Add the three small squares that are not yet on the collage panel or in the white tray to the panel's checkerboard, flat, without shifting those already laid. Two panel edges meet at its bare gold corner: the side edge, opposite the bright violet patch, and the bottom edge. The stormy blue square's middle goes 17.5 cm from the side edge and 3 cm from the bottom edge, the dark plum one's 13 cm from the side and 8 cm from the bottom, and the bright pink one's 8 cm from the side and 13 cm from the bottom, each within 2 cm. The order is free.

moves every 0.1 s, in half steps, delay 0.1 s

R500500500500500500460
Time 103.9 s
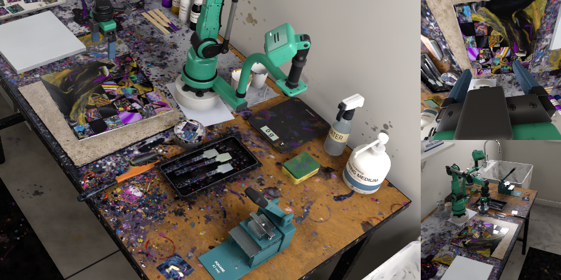C545 R456734555500600500440500580076

R510506496500494500460
R526514489500484500460
R550528479500468500460
R571538469501456501480
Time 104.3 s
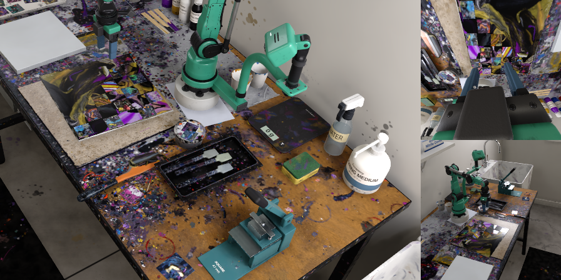C545 R460736554499600500433500574037

R588548461501446501500
R594552458500440500500
R598556457500436500500
R599556455501436501500
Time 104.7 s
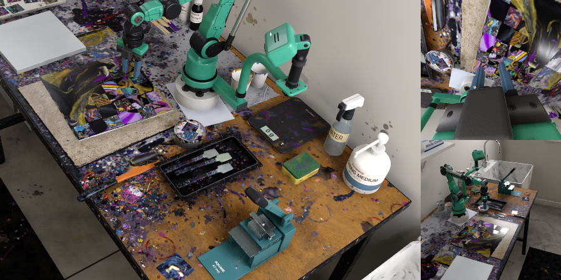C545 R479746545498600500409498541026

R599554455501436501500
R599554455500438500500
R599554455500438500500
R598554457500438500500
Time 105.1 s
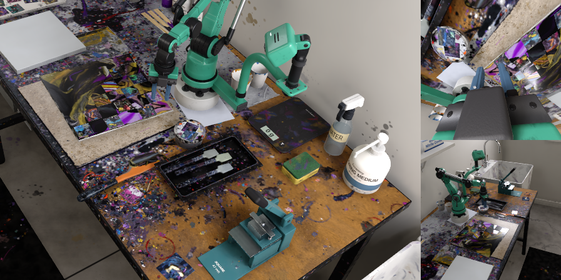C545 R500758536496600500400496496026

R595552457497440500500
R589548460497444500500
R574540466500454500500
R552528476500468500500
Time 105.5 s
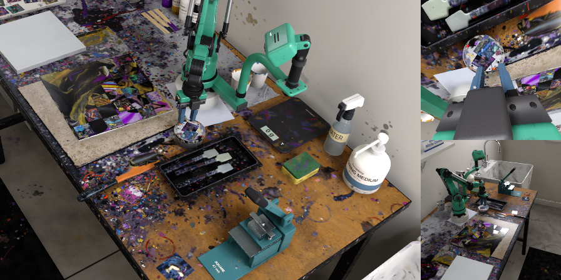C545 R520769528496600498411495455026

R528516486499482499500
hold
hold
hold
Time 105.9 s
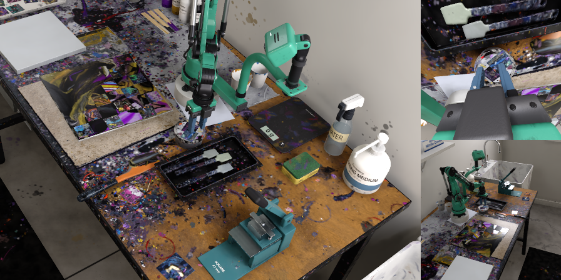C545 R525772525496600497417495445026

R501500499
hold
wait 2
R501514499
R503528497500498500500
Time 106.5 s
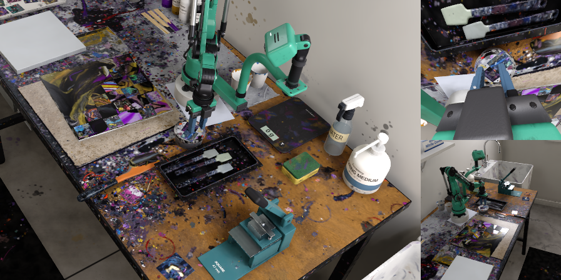C545 R525772525496600497417495445026

R501524499
R501512499
R500506500
R500506500500500500505
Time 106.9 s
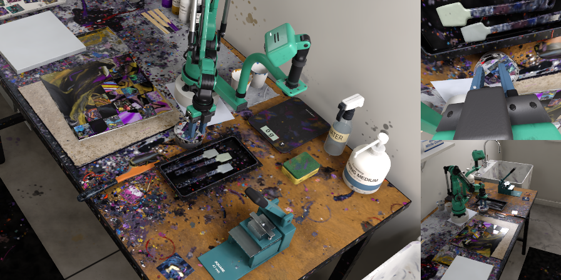C545 R525777525496600497417495444026

hold
hold
hold
R500506500500500500506
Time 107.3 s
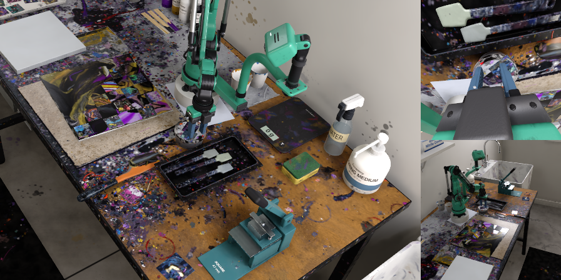C545 R525777525496600497417495444030

R499506499
R496506499500500500505
R494506497500500500500
R494506497500500500505
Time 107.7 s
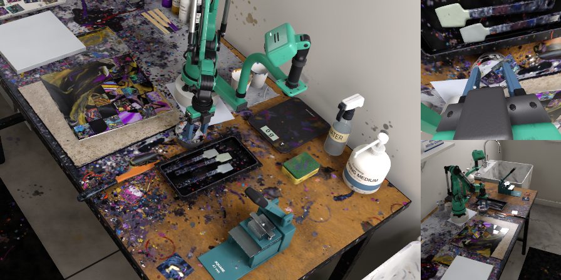C545 R525777524497600498417496444041

R493506496500500500500
R494506497
R493506496
R493506496
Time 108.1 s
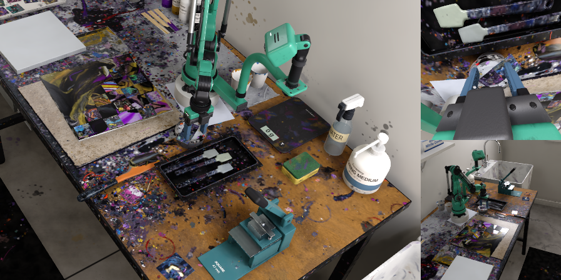C545 R524777524498600499417498444046

hold
R496504499
R496494499
R497484500
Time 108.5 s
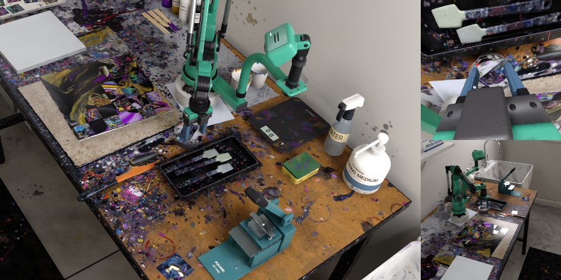C545 R524777523498600499417498444046

R500486500500500500500
hold
hold
hold
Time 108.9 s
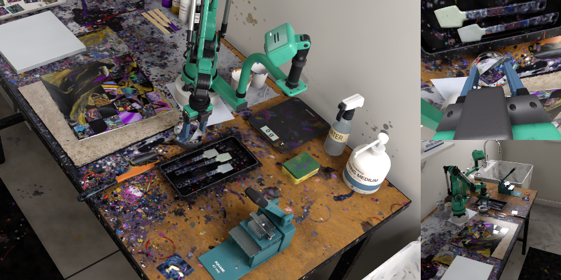C545 R523774523498600499417497444046

R496500496500516500503
R489500491500536500500
R486500489500552500500
R483500486500562497500
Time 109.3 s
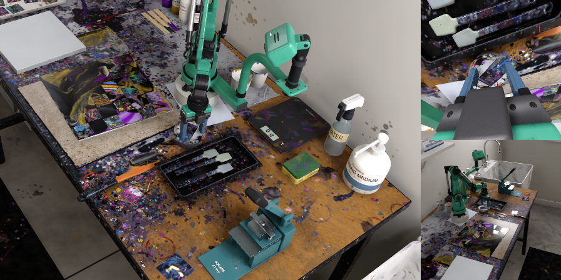C545 R522774522498600499409497459049

R482500484500568497500
R482498484501570499500
R482498484501570499500
R482500484499566499500
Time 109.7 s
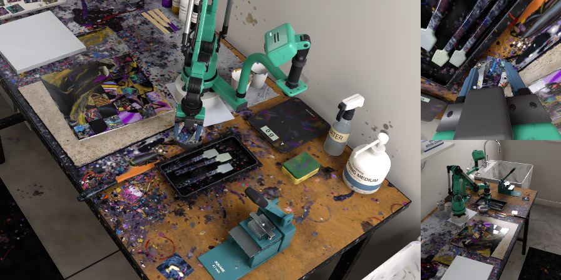C545 R518774519499600500400499509049

R486500486499554499500
R492500491499538499500
R496500496500520500500
hold
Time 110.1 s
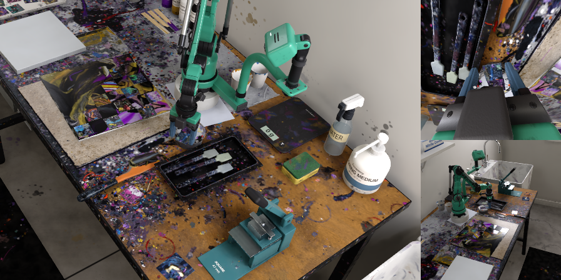C545 R515774516500600500410500544049

hold
R500500500500500500500
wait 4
R500506500500498500500
R499514499
R499516499500498500500
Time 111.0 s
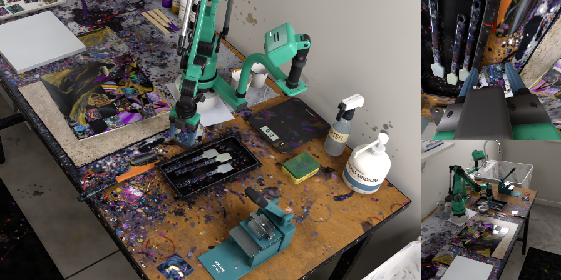C545 R515775516500600500410500544049

R497514500500496500500
R500510500
R500504500
hold
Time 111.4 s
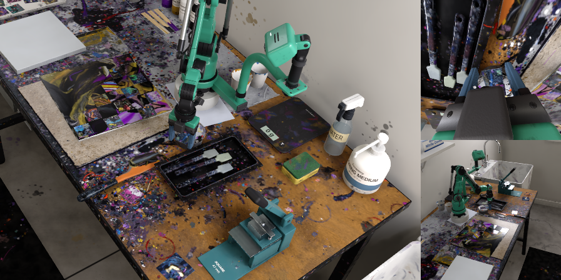C545 R515778516500600500410500543049

hold
R500500500500500500497
R500500500500500500496
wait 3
R500500500500500500497
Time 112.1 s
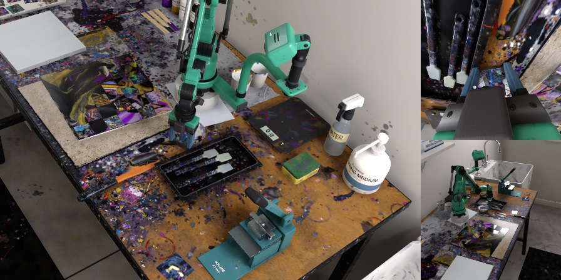C545 R515778516500600500410500543045

hold
R500500500500500500497
hold
R500500500500500500497
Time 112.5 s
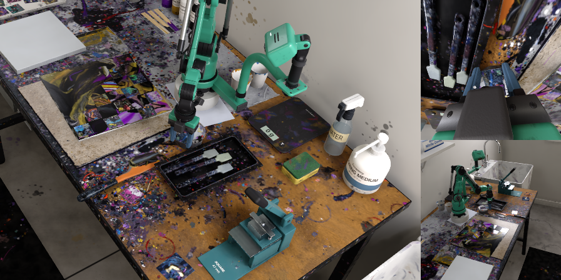C545 R515778516500600500410500543039

hold
hold
R500498500
R500490500
R500482500
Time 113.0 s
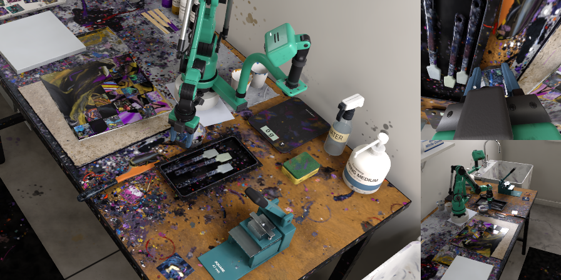C545 R515777516500600500410500543037

R500480500
R500482500
R500488500
hold
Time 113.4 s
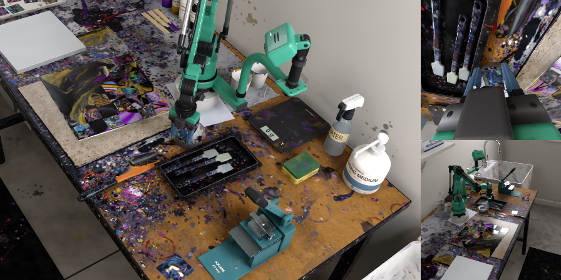C545 R515773516500600500410500543037

hold
hold
R482492507500504500500
R459486512499508501500
R429488522496514501500
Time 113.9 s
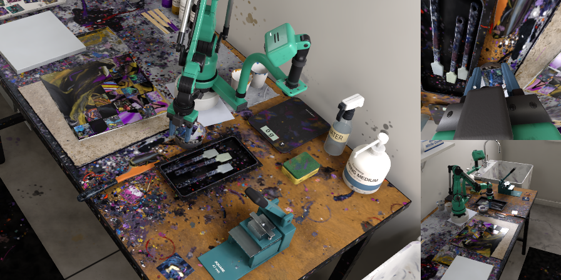C545 R512772517500600500410500544037

R406494531496518501500
R389500536497522503500
R385508538496524504500
R381512539496524504500
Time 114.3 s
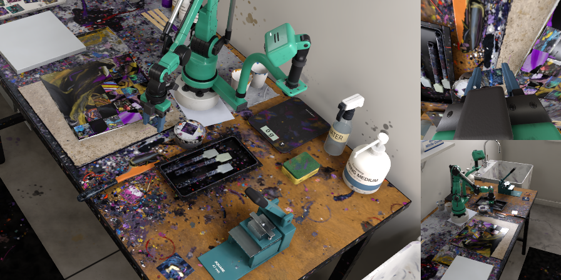C545 R491771523499600497418501557037

R380512540497522506500
R382512540497522506500
R378512542497524506500
R380512540499524504500
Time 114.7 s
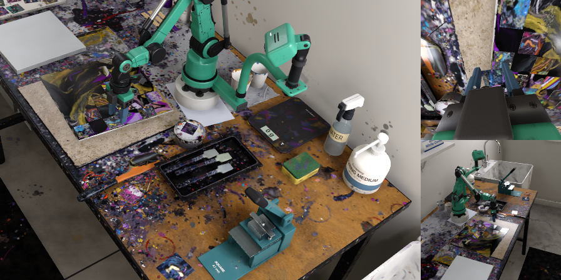C545 R466774532495600494429501570037

R380512540499524504500
R381512539497522506500
R387514536497522506500
R409526531499516504500
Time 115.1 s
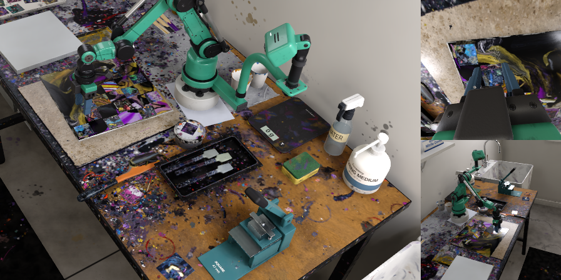C545 R440776540492599493441500581037

R436536521500510503500
R466532511
R486524503
R497512500
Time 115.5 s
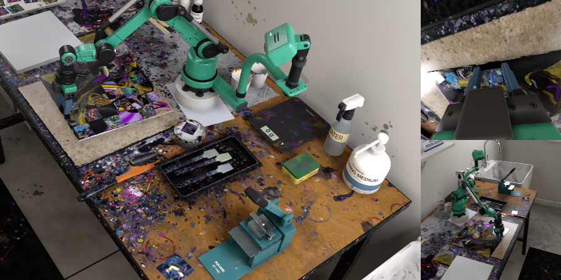C545 R429783544490599494447500585037

R500504500
hold
hold
R500500500500500500508
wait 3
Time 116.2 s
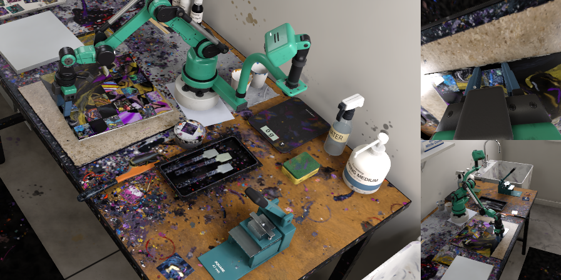C545 R429784544490599494447500585037

hold
hold
R501488499
R504468499
R528456495500494500500
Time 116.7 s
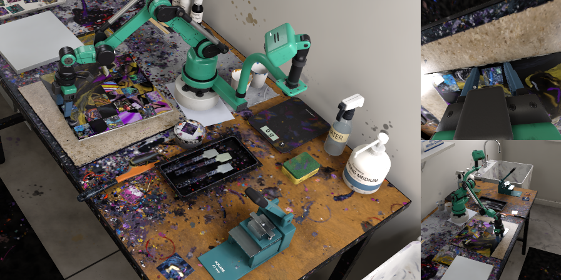C545 R429783544490599494447500585045

R569456488501486499500
R601462482503480497473
R616468481503478497500
R623476480503474497500
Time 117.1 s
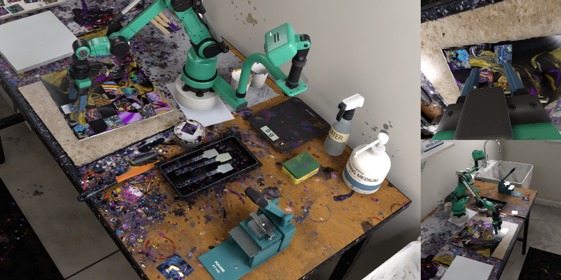C545 R442774542491599494439499579045

R627486478504470496500
R626492480504470496500
R626492480504468496500
R626492480506468497500
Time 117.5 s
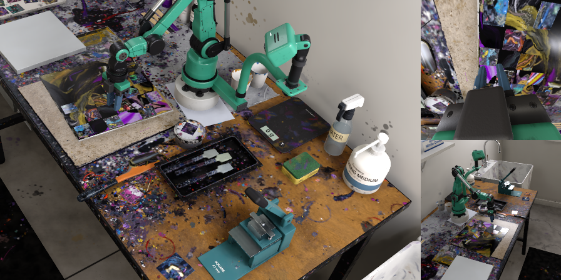C545 R469770538494600495424498565018

R630492478506468497500
R627492478504468499500
R627492478504468499500
R623498480506470497500
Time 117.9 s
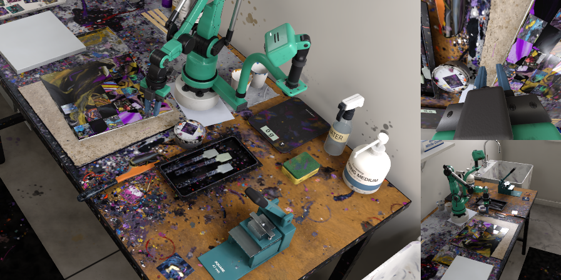C545 R496768533495600498411497545018

R615508482506472497500
R592518485503476497500
R565524489501484499500
R535520493501492499500
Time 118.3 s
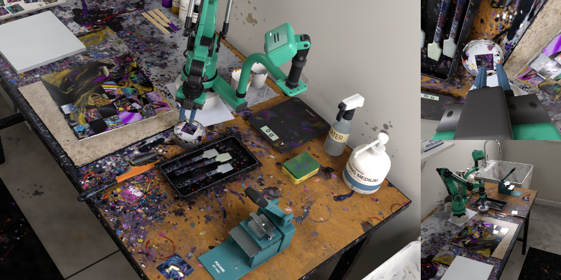C545 R519769530496600500403496526018

R514510497
R504502499
hold
hold
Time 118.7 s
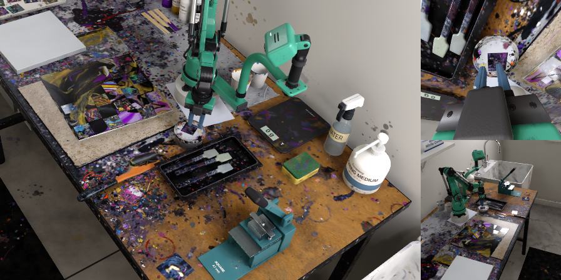C545 R524772529496600501403496522018

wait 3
R500514500500498500500
R501528501500496500500
R500524500
R500514500
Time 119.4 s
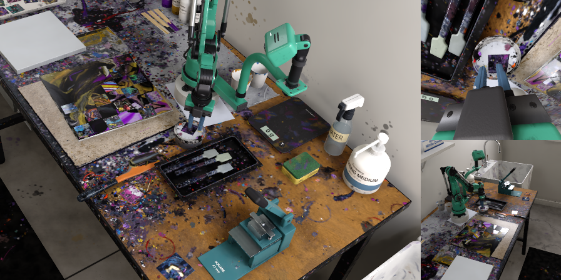C545 R524775529496600501402496521018

R501508499
R501506499500500500506
hold
hold
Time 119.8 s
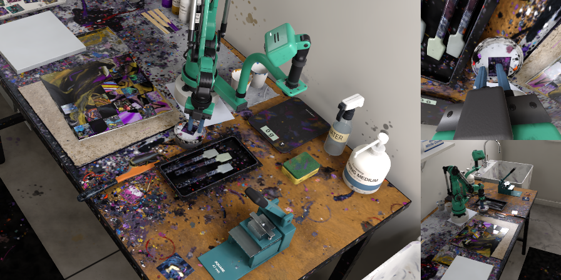C545 R524777529496600501402496521018

hold
R500506500500500500505
R499506501
R496506501499500499506
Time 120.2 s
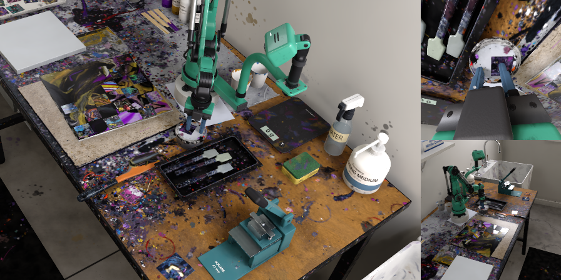C545 R524777529496600501402496521028

R494506503
R494506503500500500505
R491506503
R493506501501500501505
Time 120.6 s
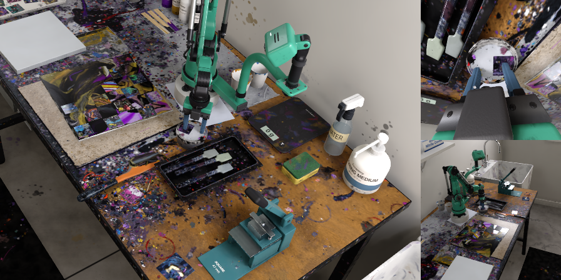C545 R523777529498600500402498521039

R491506503
R493506501500500500506
R491506503
R491506503499500501505
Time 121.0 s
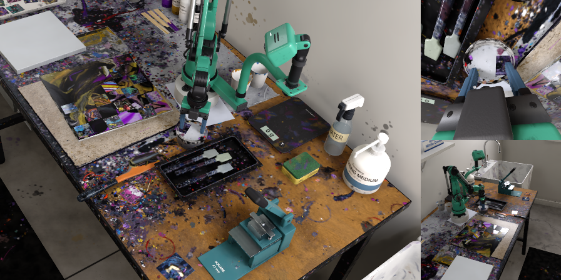C545 R522777529499600500402499521050

R491506503
R493506501501500501500
R493506501
R491506503
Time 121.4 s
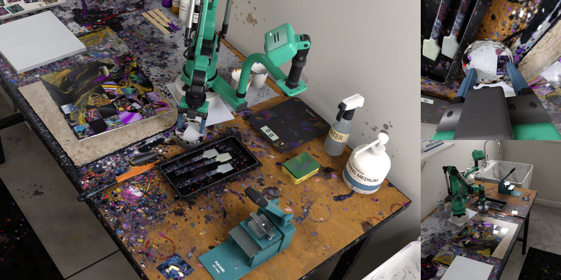C545 R521777529499600500402499521055

hold
R496504501
R497494500
R499486501
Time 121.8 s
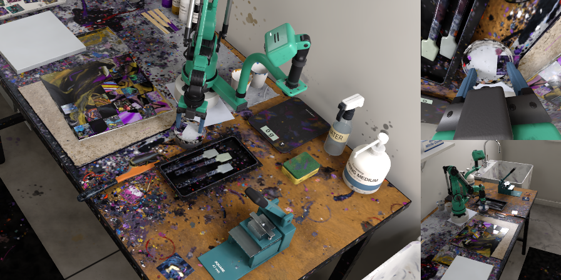C545 R520777530499600500402499521055

R499488501
hold
R500498500
hold
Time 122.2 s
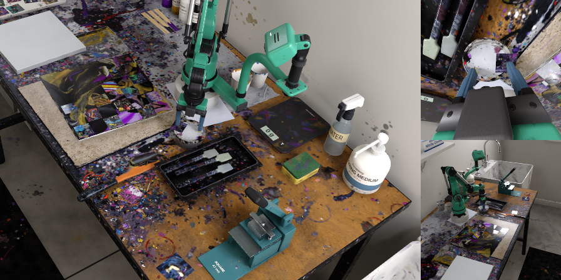C545 R520775530498600500402498521055

hold
R496500501500520500497
R491500503499542499500
R487500504499558499500
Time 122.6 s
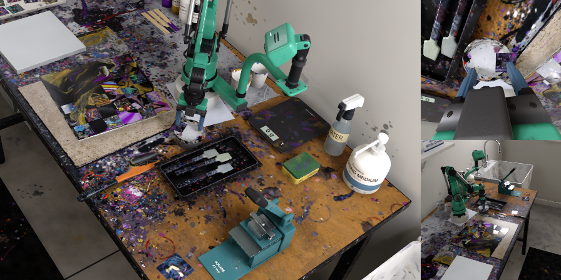C545 R520775530498600500404498526055

R484500504500570500500
R483500506500576500500
R483500506500576500500
R483498506500576500500
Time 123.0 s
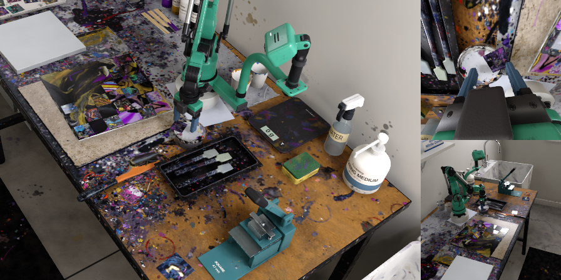C545 R516775531499600501428499569052

R484498504500576500500
R484500504499574499500
R483500506499574499500
R483500506500578500500
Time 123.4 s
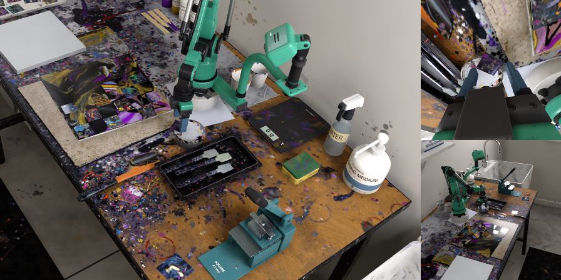C545 R513774532500600500476500597052

R484500504500574500500
R486500503499560501500
R489500503499544501500
R496500501500524500500
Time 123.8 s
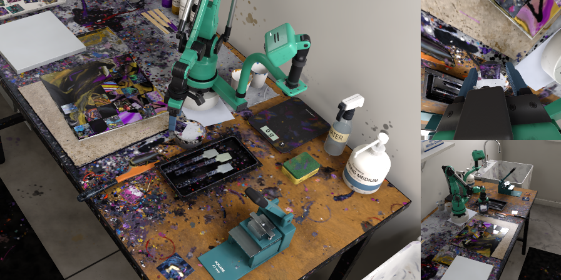C545 R509774533500600500529500596052

hold
hold
hold
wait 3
R500506500
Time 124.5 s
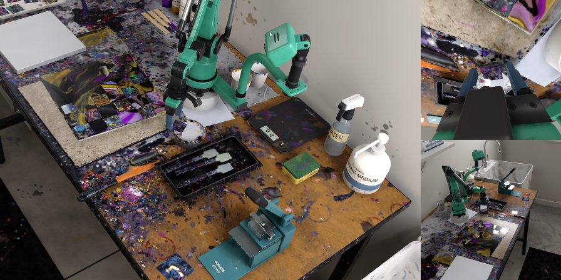C545 R509774533500600500539500592052

R497514500
R497516500
R500514500
R500508500
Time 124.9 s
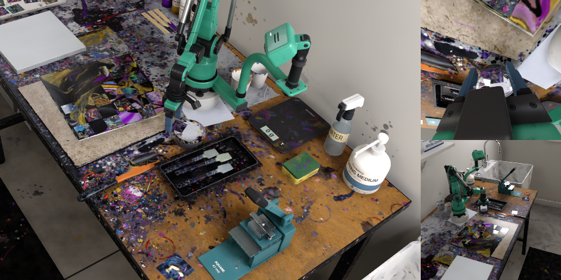C545 R508777533500600500539500592052

R500504500
hold
hold
R500500500500500500497
R500500500500500500496
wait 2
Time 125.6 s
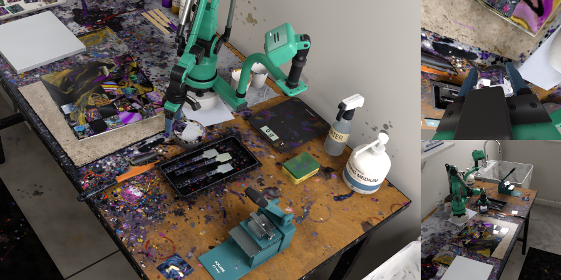C545 R509778533500600500538500592052

hold
R500500500500500500497
hold
R500500500500500500497
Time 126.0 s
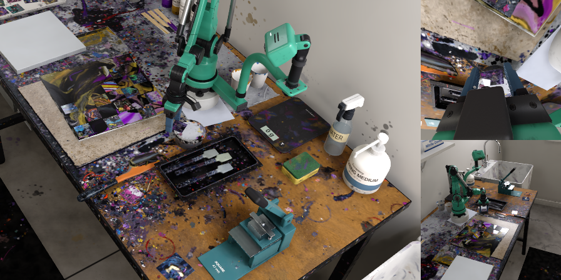C545 R509778533500600500538500592045

hold
R500500500500500500497
hold
hold
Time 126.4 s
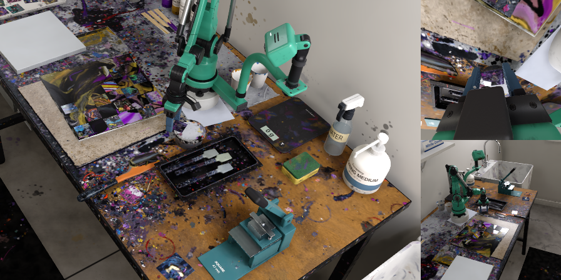C545 R509778533500600500538500592040

R500498500
R500490500
R500482500
R500480500
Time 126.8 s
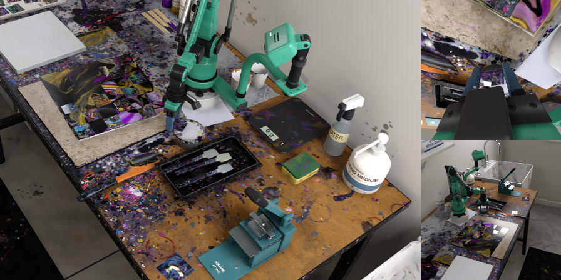C545 R509776533500600500538500592040

R500482500
R500490500
R500496500
hold
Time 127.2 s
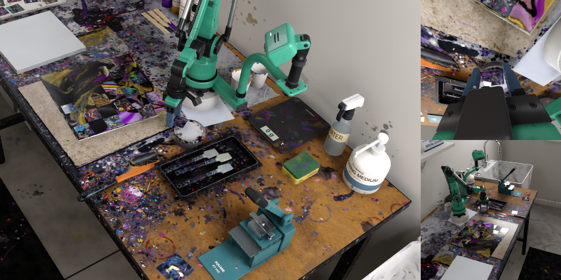C545 R509773533500600500538500592040

hold
R482492507501492501500
R456486515501484501500
R426488528500474503500
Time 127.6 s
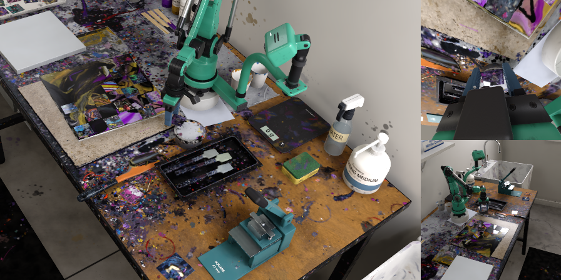C545 R506772534500600500535500594040

R402494538500466506500
R388504540501458507500
R380510543501454507500
R378514545501452507500
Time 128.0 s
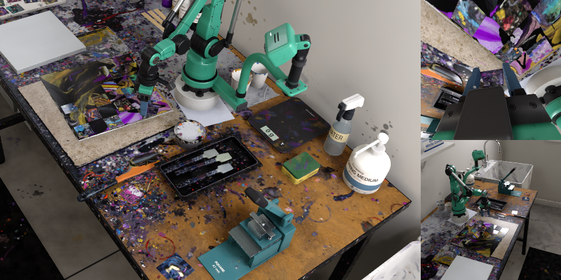C545 R485772541497600500509501600040

R375514547501452507500
R377514546500452508500
R377514546500452508500
R378516545499452507500
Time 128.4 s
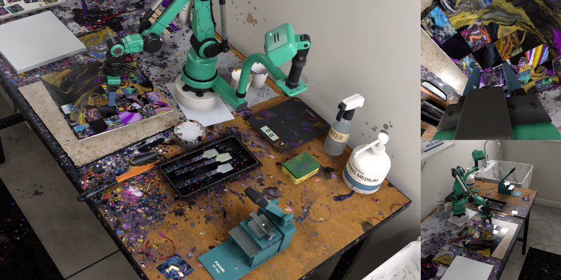C545 R458775551493600497474501597040

R384518542499456507500
R409526533500468506500
R433536524499480504500
R463534511
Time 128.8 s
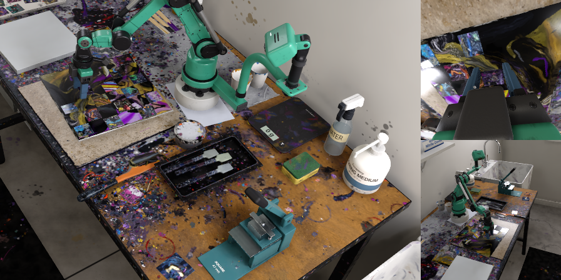C545 R437779559490599494449500586040

R484524504
R496512501
hold
hold
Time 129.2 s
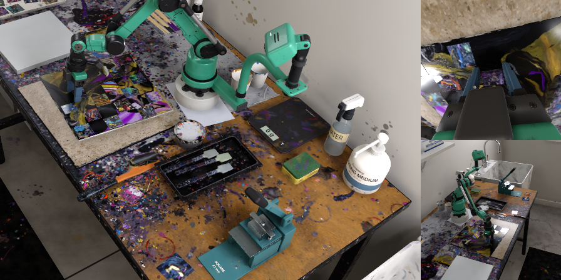C545 R433784560490599493447500585040

R500500500500498500508
hold
hold
hold
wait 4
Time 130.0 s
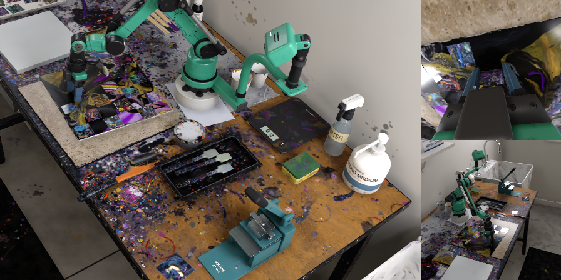C545 R433784560490599493446500584040

R501498499
R501480496
R507460487
R526454455499498501500
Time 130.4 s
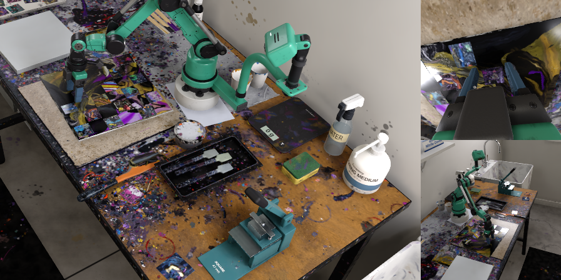C545 R433782560490599493446500584048

R547458420499494504465
R560468399497490506500
R563480390494490506500
R564494389494490506500
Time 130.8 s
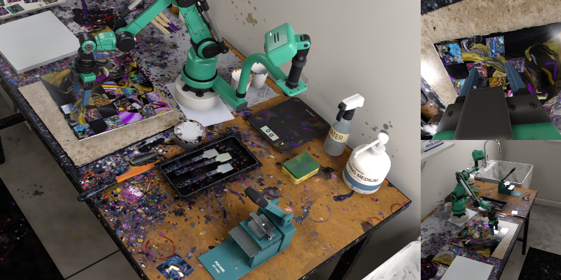C545 R442773545487599492443499582048

R567504386494488506500
R566508387493488507500
R566510387493488507500
R566510384493488507500
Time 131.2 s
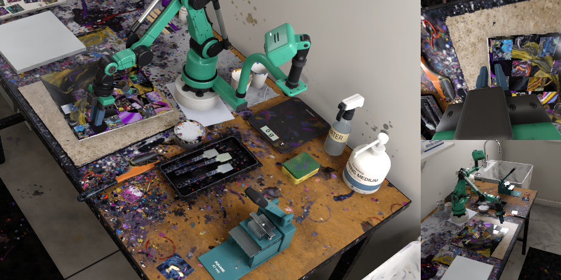C545 R457773521483598487436499577013

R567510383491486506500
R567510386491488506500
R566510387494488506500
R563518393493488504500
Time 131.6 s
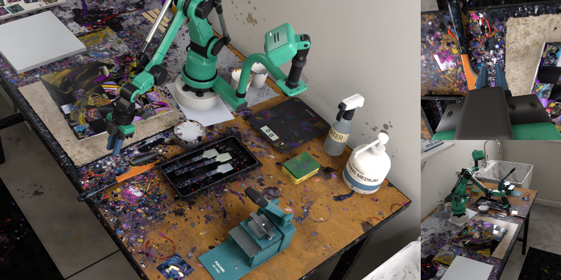C545 R471775496480596480430500571013

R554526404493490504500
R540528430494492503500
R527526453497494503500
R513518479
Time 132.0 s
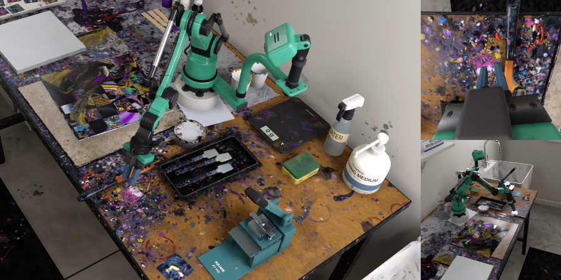C545 R483779476478594475424500566013

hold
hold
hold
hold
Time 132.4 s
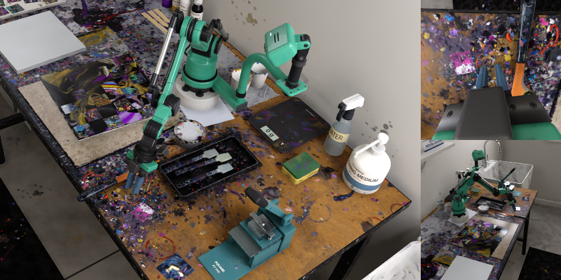C545 R484782474478594474424500565013

hold
hold
R507492487
R516484473
R529488455496500501500
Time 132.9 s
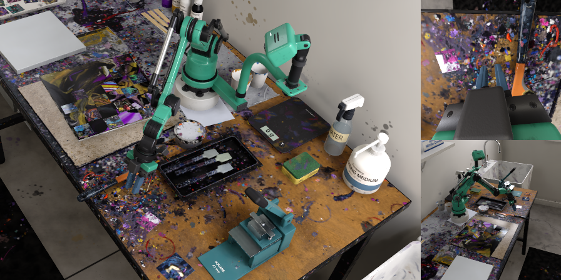C545 R485781473478594474424500565013

R537498441494498503500
R543506432494498506500
R540510435494498506500
R530508451494498503500
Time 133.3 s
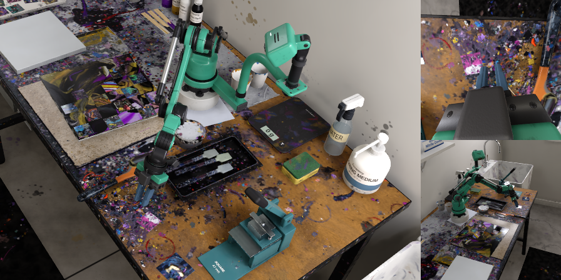C545 R492780461476593471423500564013

R521506468496498501500
R511502483
hold
R500500500
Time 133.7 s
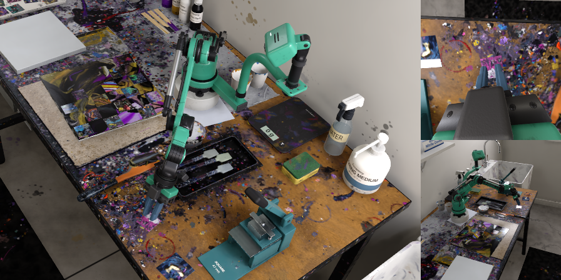C545 R497781453475591469423500563013

hold
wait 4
R497516500499500501500
R496528499497500503500
R496522499
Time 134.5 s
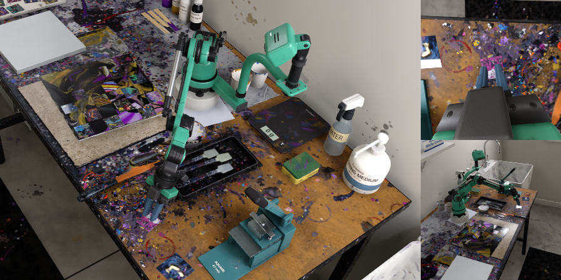C545 R497783453474591468422500563013

R500512500
R500508500
R500508500
R494506500500502500500
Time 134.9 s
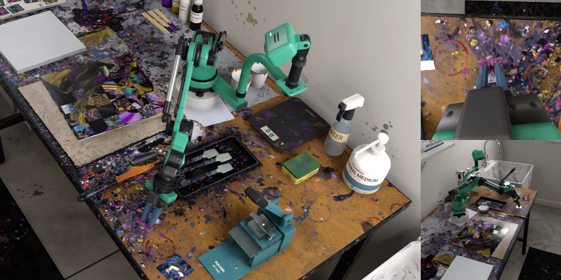C545 R497786453474591467422500563013

R487506501
R479506501500504500500
R472506503500508500500
R462506504500510500500
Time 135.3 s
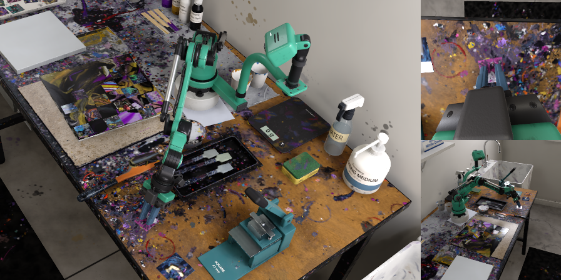C545 R495786453473591467423501564013

R455506503501512501500
R452506503501512501500
R450506504500512500500
R452508505500512500500
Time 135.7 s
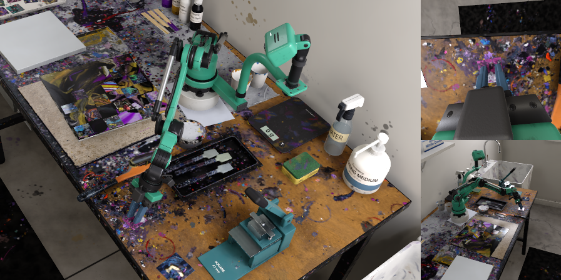C545 R486786454470591470429500570013

R450506504500514500500
R452508503501512501500
R452506503500512503500
R456506504499512501500
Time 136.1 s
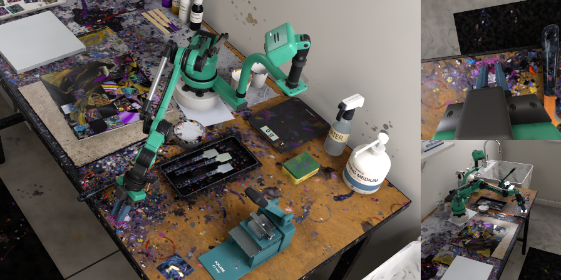C545 R476786455468591473436500576013

R460506505500510500500
R472508503500506500500
R479506501500506500500
R487494501
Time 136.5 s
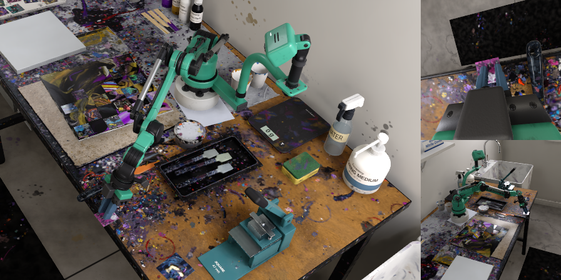C545 R469786455466591475441500581013

R493486499501500501540
R490486487500494500540
R485492479500492500540
R487496484500494500540
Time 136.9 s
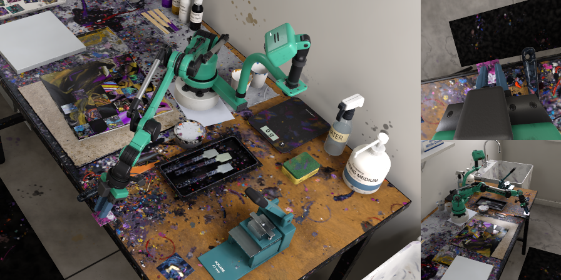C545 R466784454466591475441500581013

R496498493499498501525
hold
R500500500500500500500
hold
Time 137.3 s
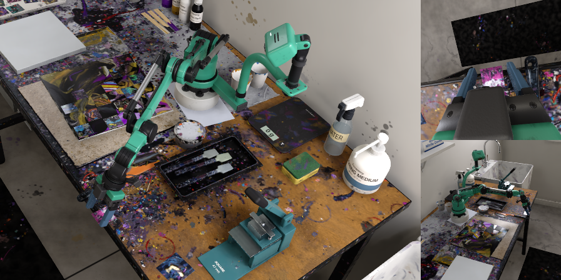C545 R465784452466590474439500579056

hold
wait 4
R501508499500498500500
R503514497500496500500
R503516497
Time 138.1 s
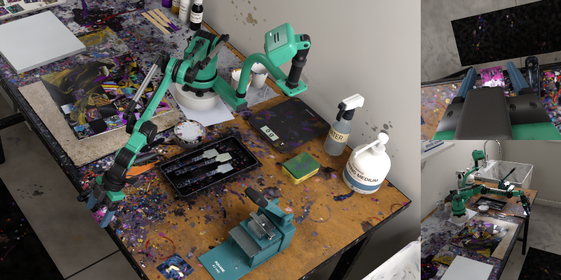C545 R465785452467591474438500579056

R501514499
R500508500
R500504500
hold
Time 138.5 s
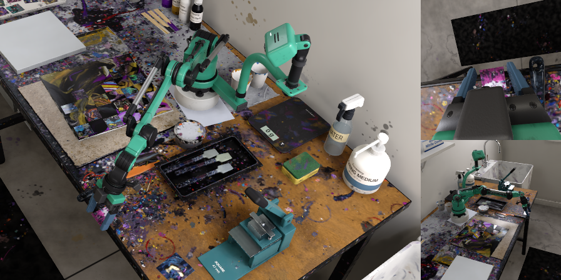C545 R465787452467591474438500578056

hold
R500500500500500500497
R500500500500500500496
hold
R500500500500500500497
hold
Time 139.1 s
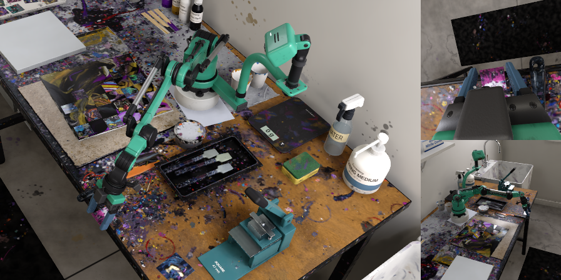C545 R465787452467591474438500578052

R500500500500500500497
hold
R500500500500500500497
hold
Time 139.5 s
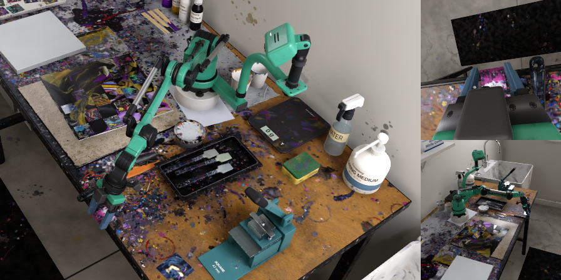C545 R465787452467591474438500578046

hold
R500498500
R501488501
R503478503
R508478506
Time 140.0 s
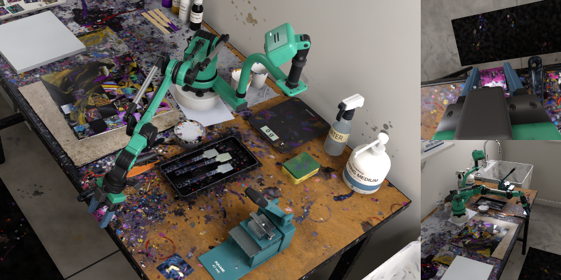C545 R465785452467591474438500578044

R511482509
R507490507
R503498503
hold
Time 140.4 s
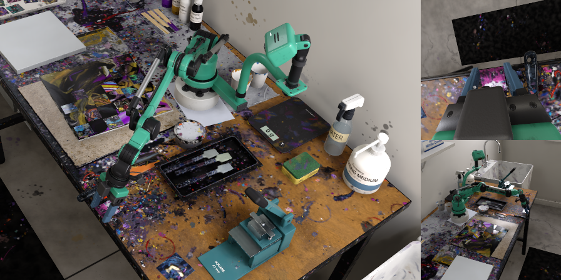C545 R467782454467591473438500578044

hold
R497484514
R493468532499502501500
R484460558
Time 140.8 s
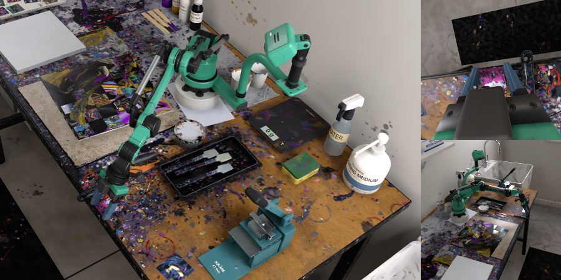C545 R466780456467591473438500578044

R480460582499502501500
R475474606499504501500
R472494614499504504500
R471502621499504504500
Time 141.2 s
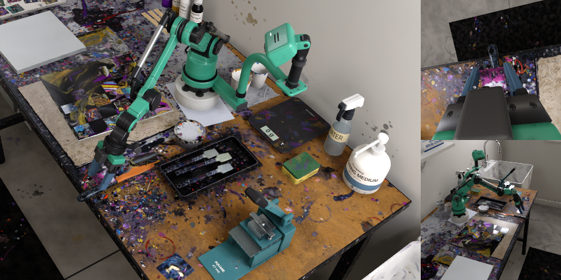C545 R462773475465590473440501580044

R470504620
R470504623499504501500
R471504619500504503500
R470504623500504503500
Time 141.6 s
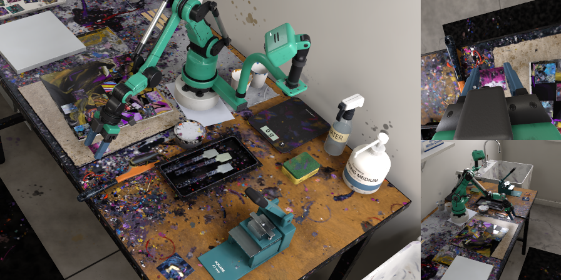C545 R455774501462588472442501581044

R470504620500504503500
R470504620499504504500
R470504620
R470504623499504501500
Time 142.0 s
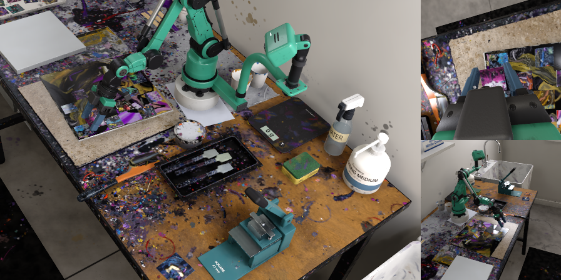C545 R449775527459587472444500583044

R470504623499504501500
R470504623500504503500
R468504621500504503500
R468504621499504504500
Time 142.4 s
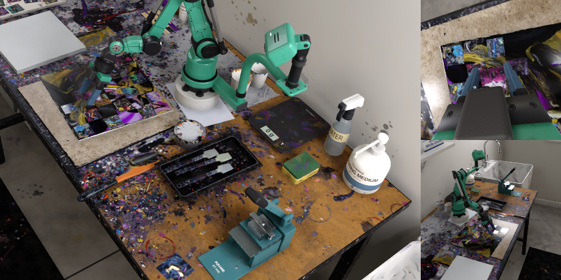C545 R443776553457586472446501584044

R471506613
R477518590500502503500
R483532565
R490532535
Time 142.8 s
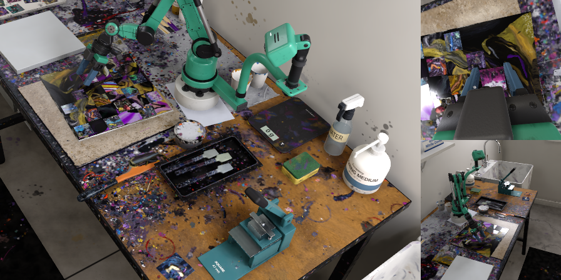C545 R437778575455585472447500585044

R494524514
R497512503
hold
R500500500
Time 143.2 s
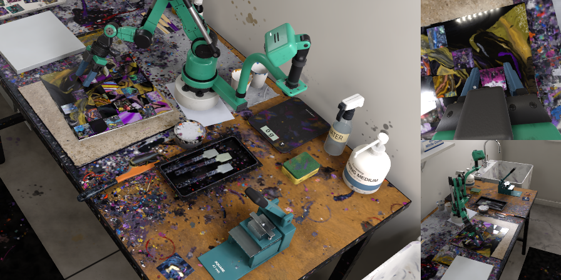C545 R436783578455585472447500585044

hold
R500500500500500500508
hold
hold
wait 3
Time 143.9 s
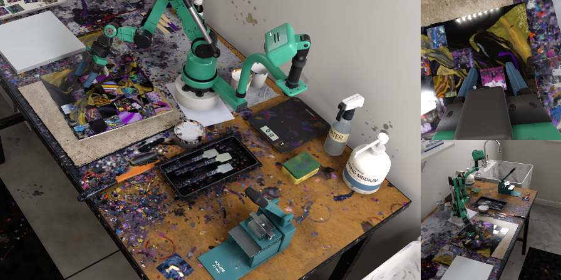C545 R436783578455585472447500585052

R500498500
R500482500
R504462501503500494524
R520440503513500479500
R540424503524500462500
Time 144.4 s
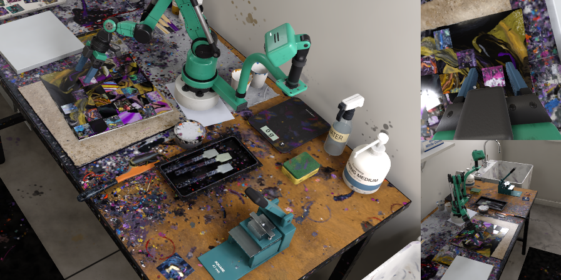C545 R437777578458587474447500585052

R552418505530500451500
R554422506531500449500
R542438503526500458500
R530458502517500472500
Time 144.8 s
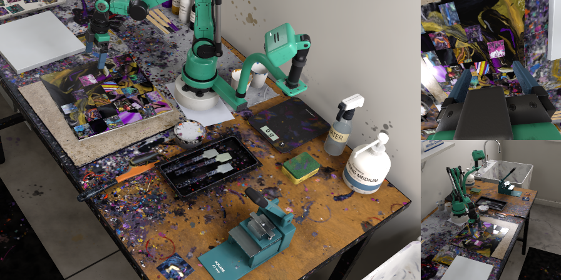C545 R448760579490599494447500585076

R516478502509500486500
hold
R500500500501500499500
hold
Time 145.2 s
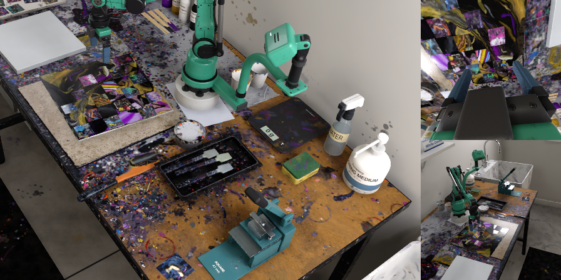C545 R451756579500600500447500585076

hold
hold
hold
hold
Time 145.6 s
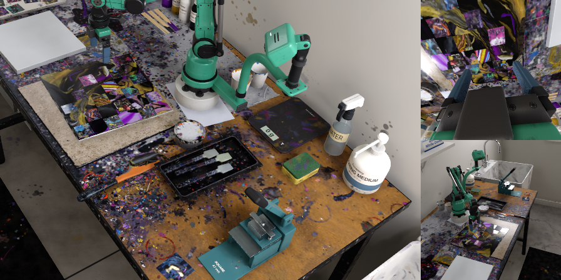C545 R451756579500600500447500585076

hold
hold
hold
hold
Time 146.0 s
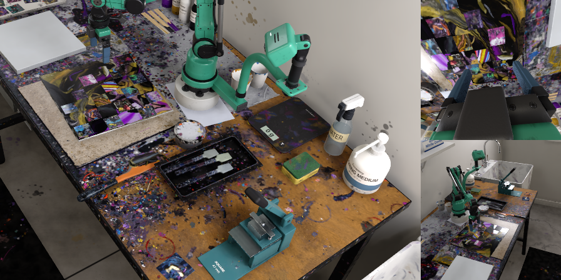C545 R451756579500600500447500585076

done
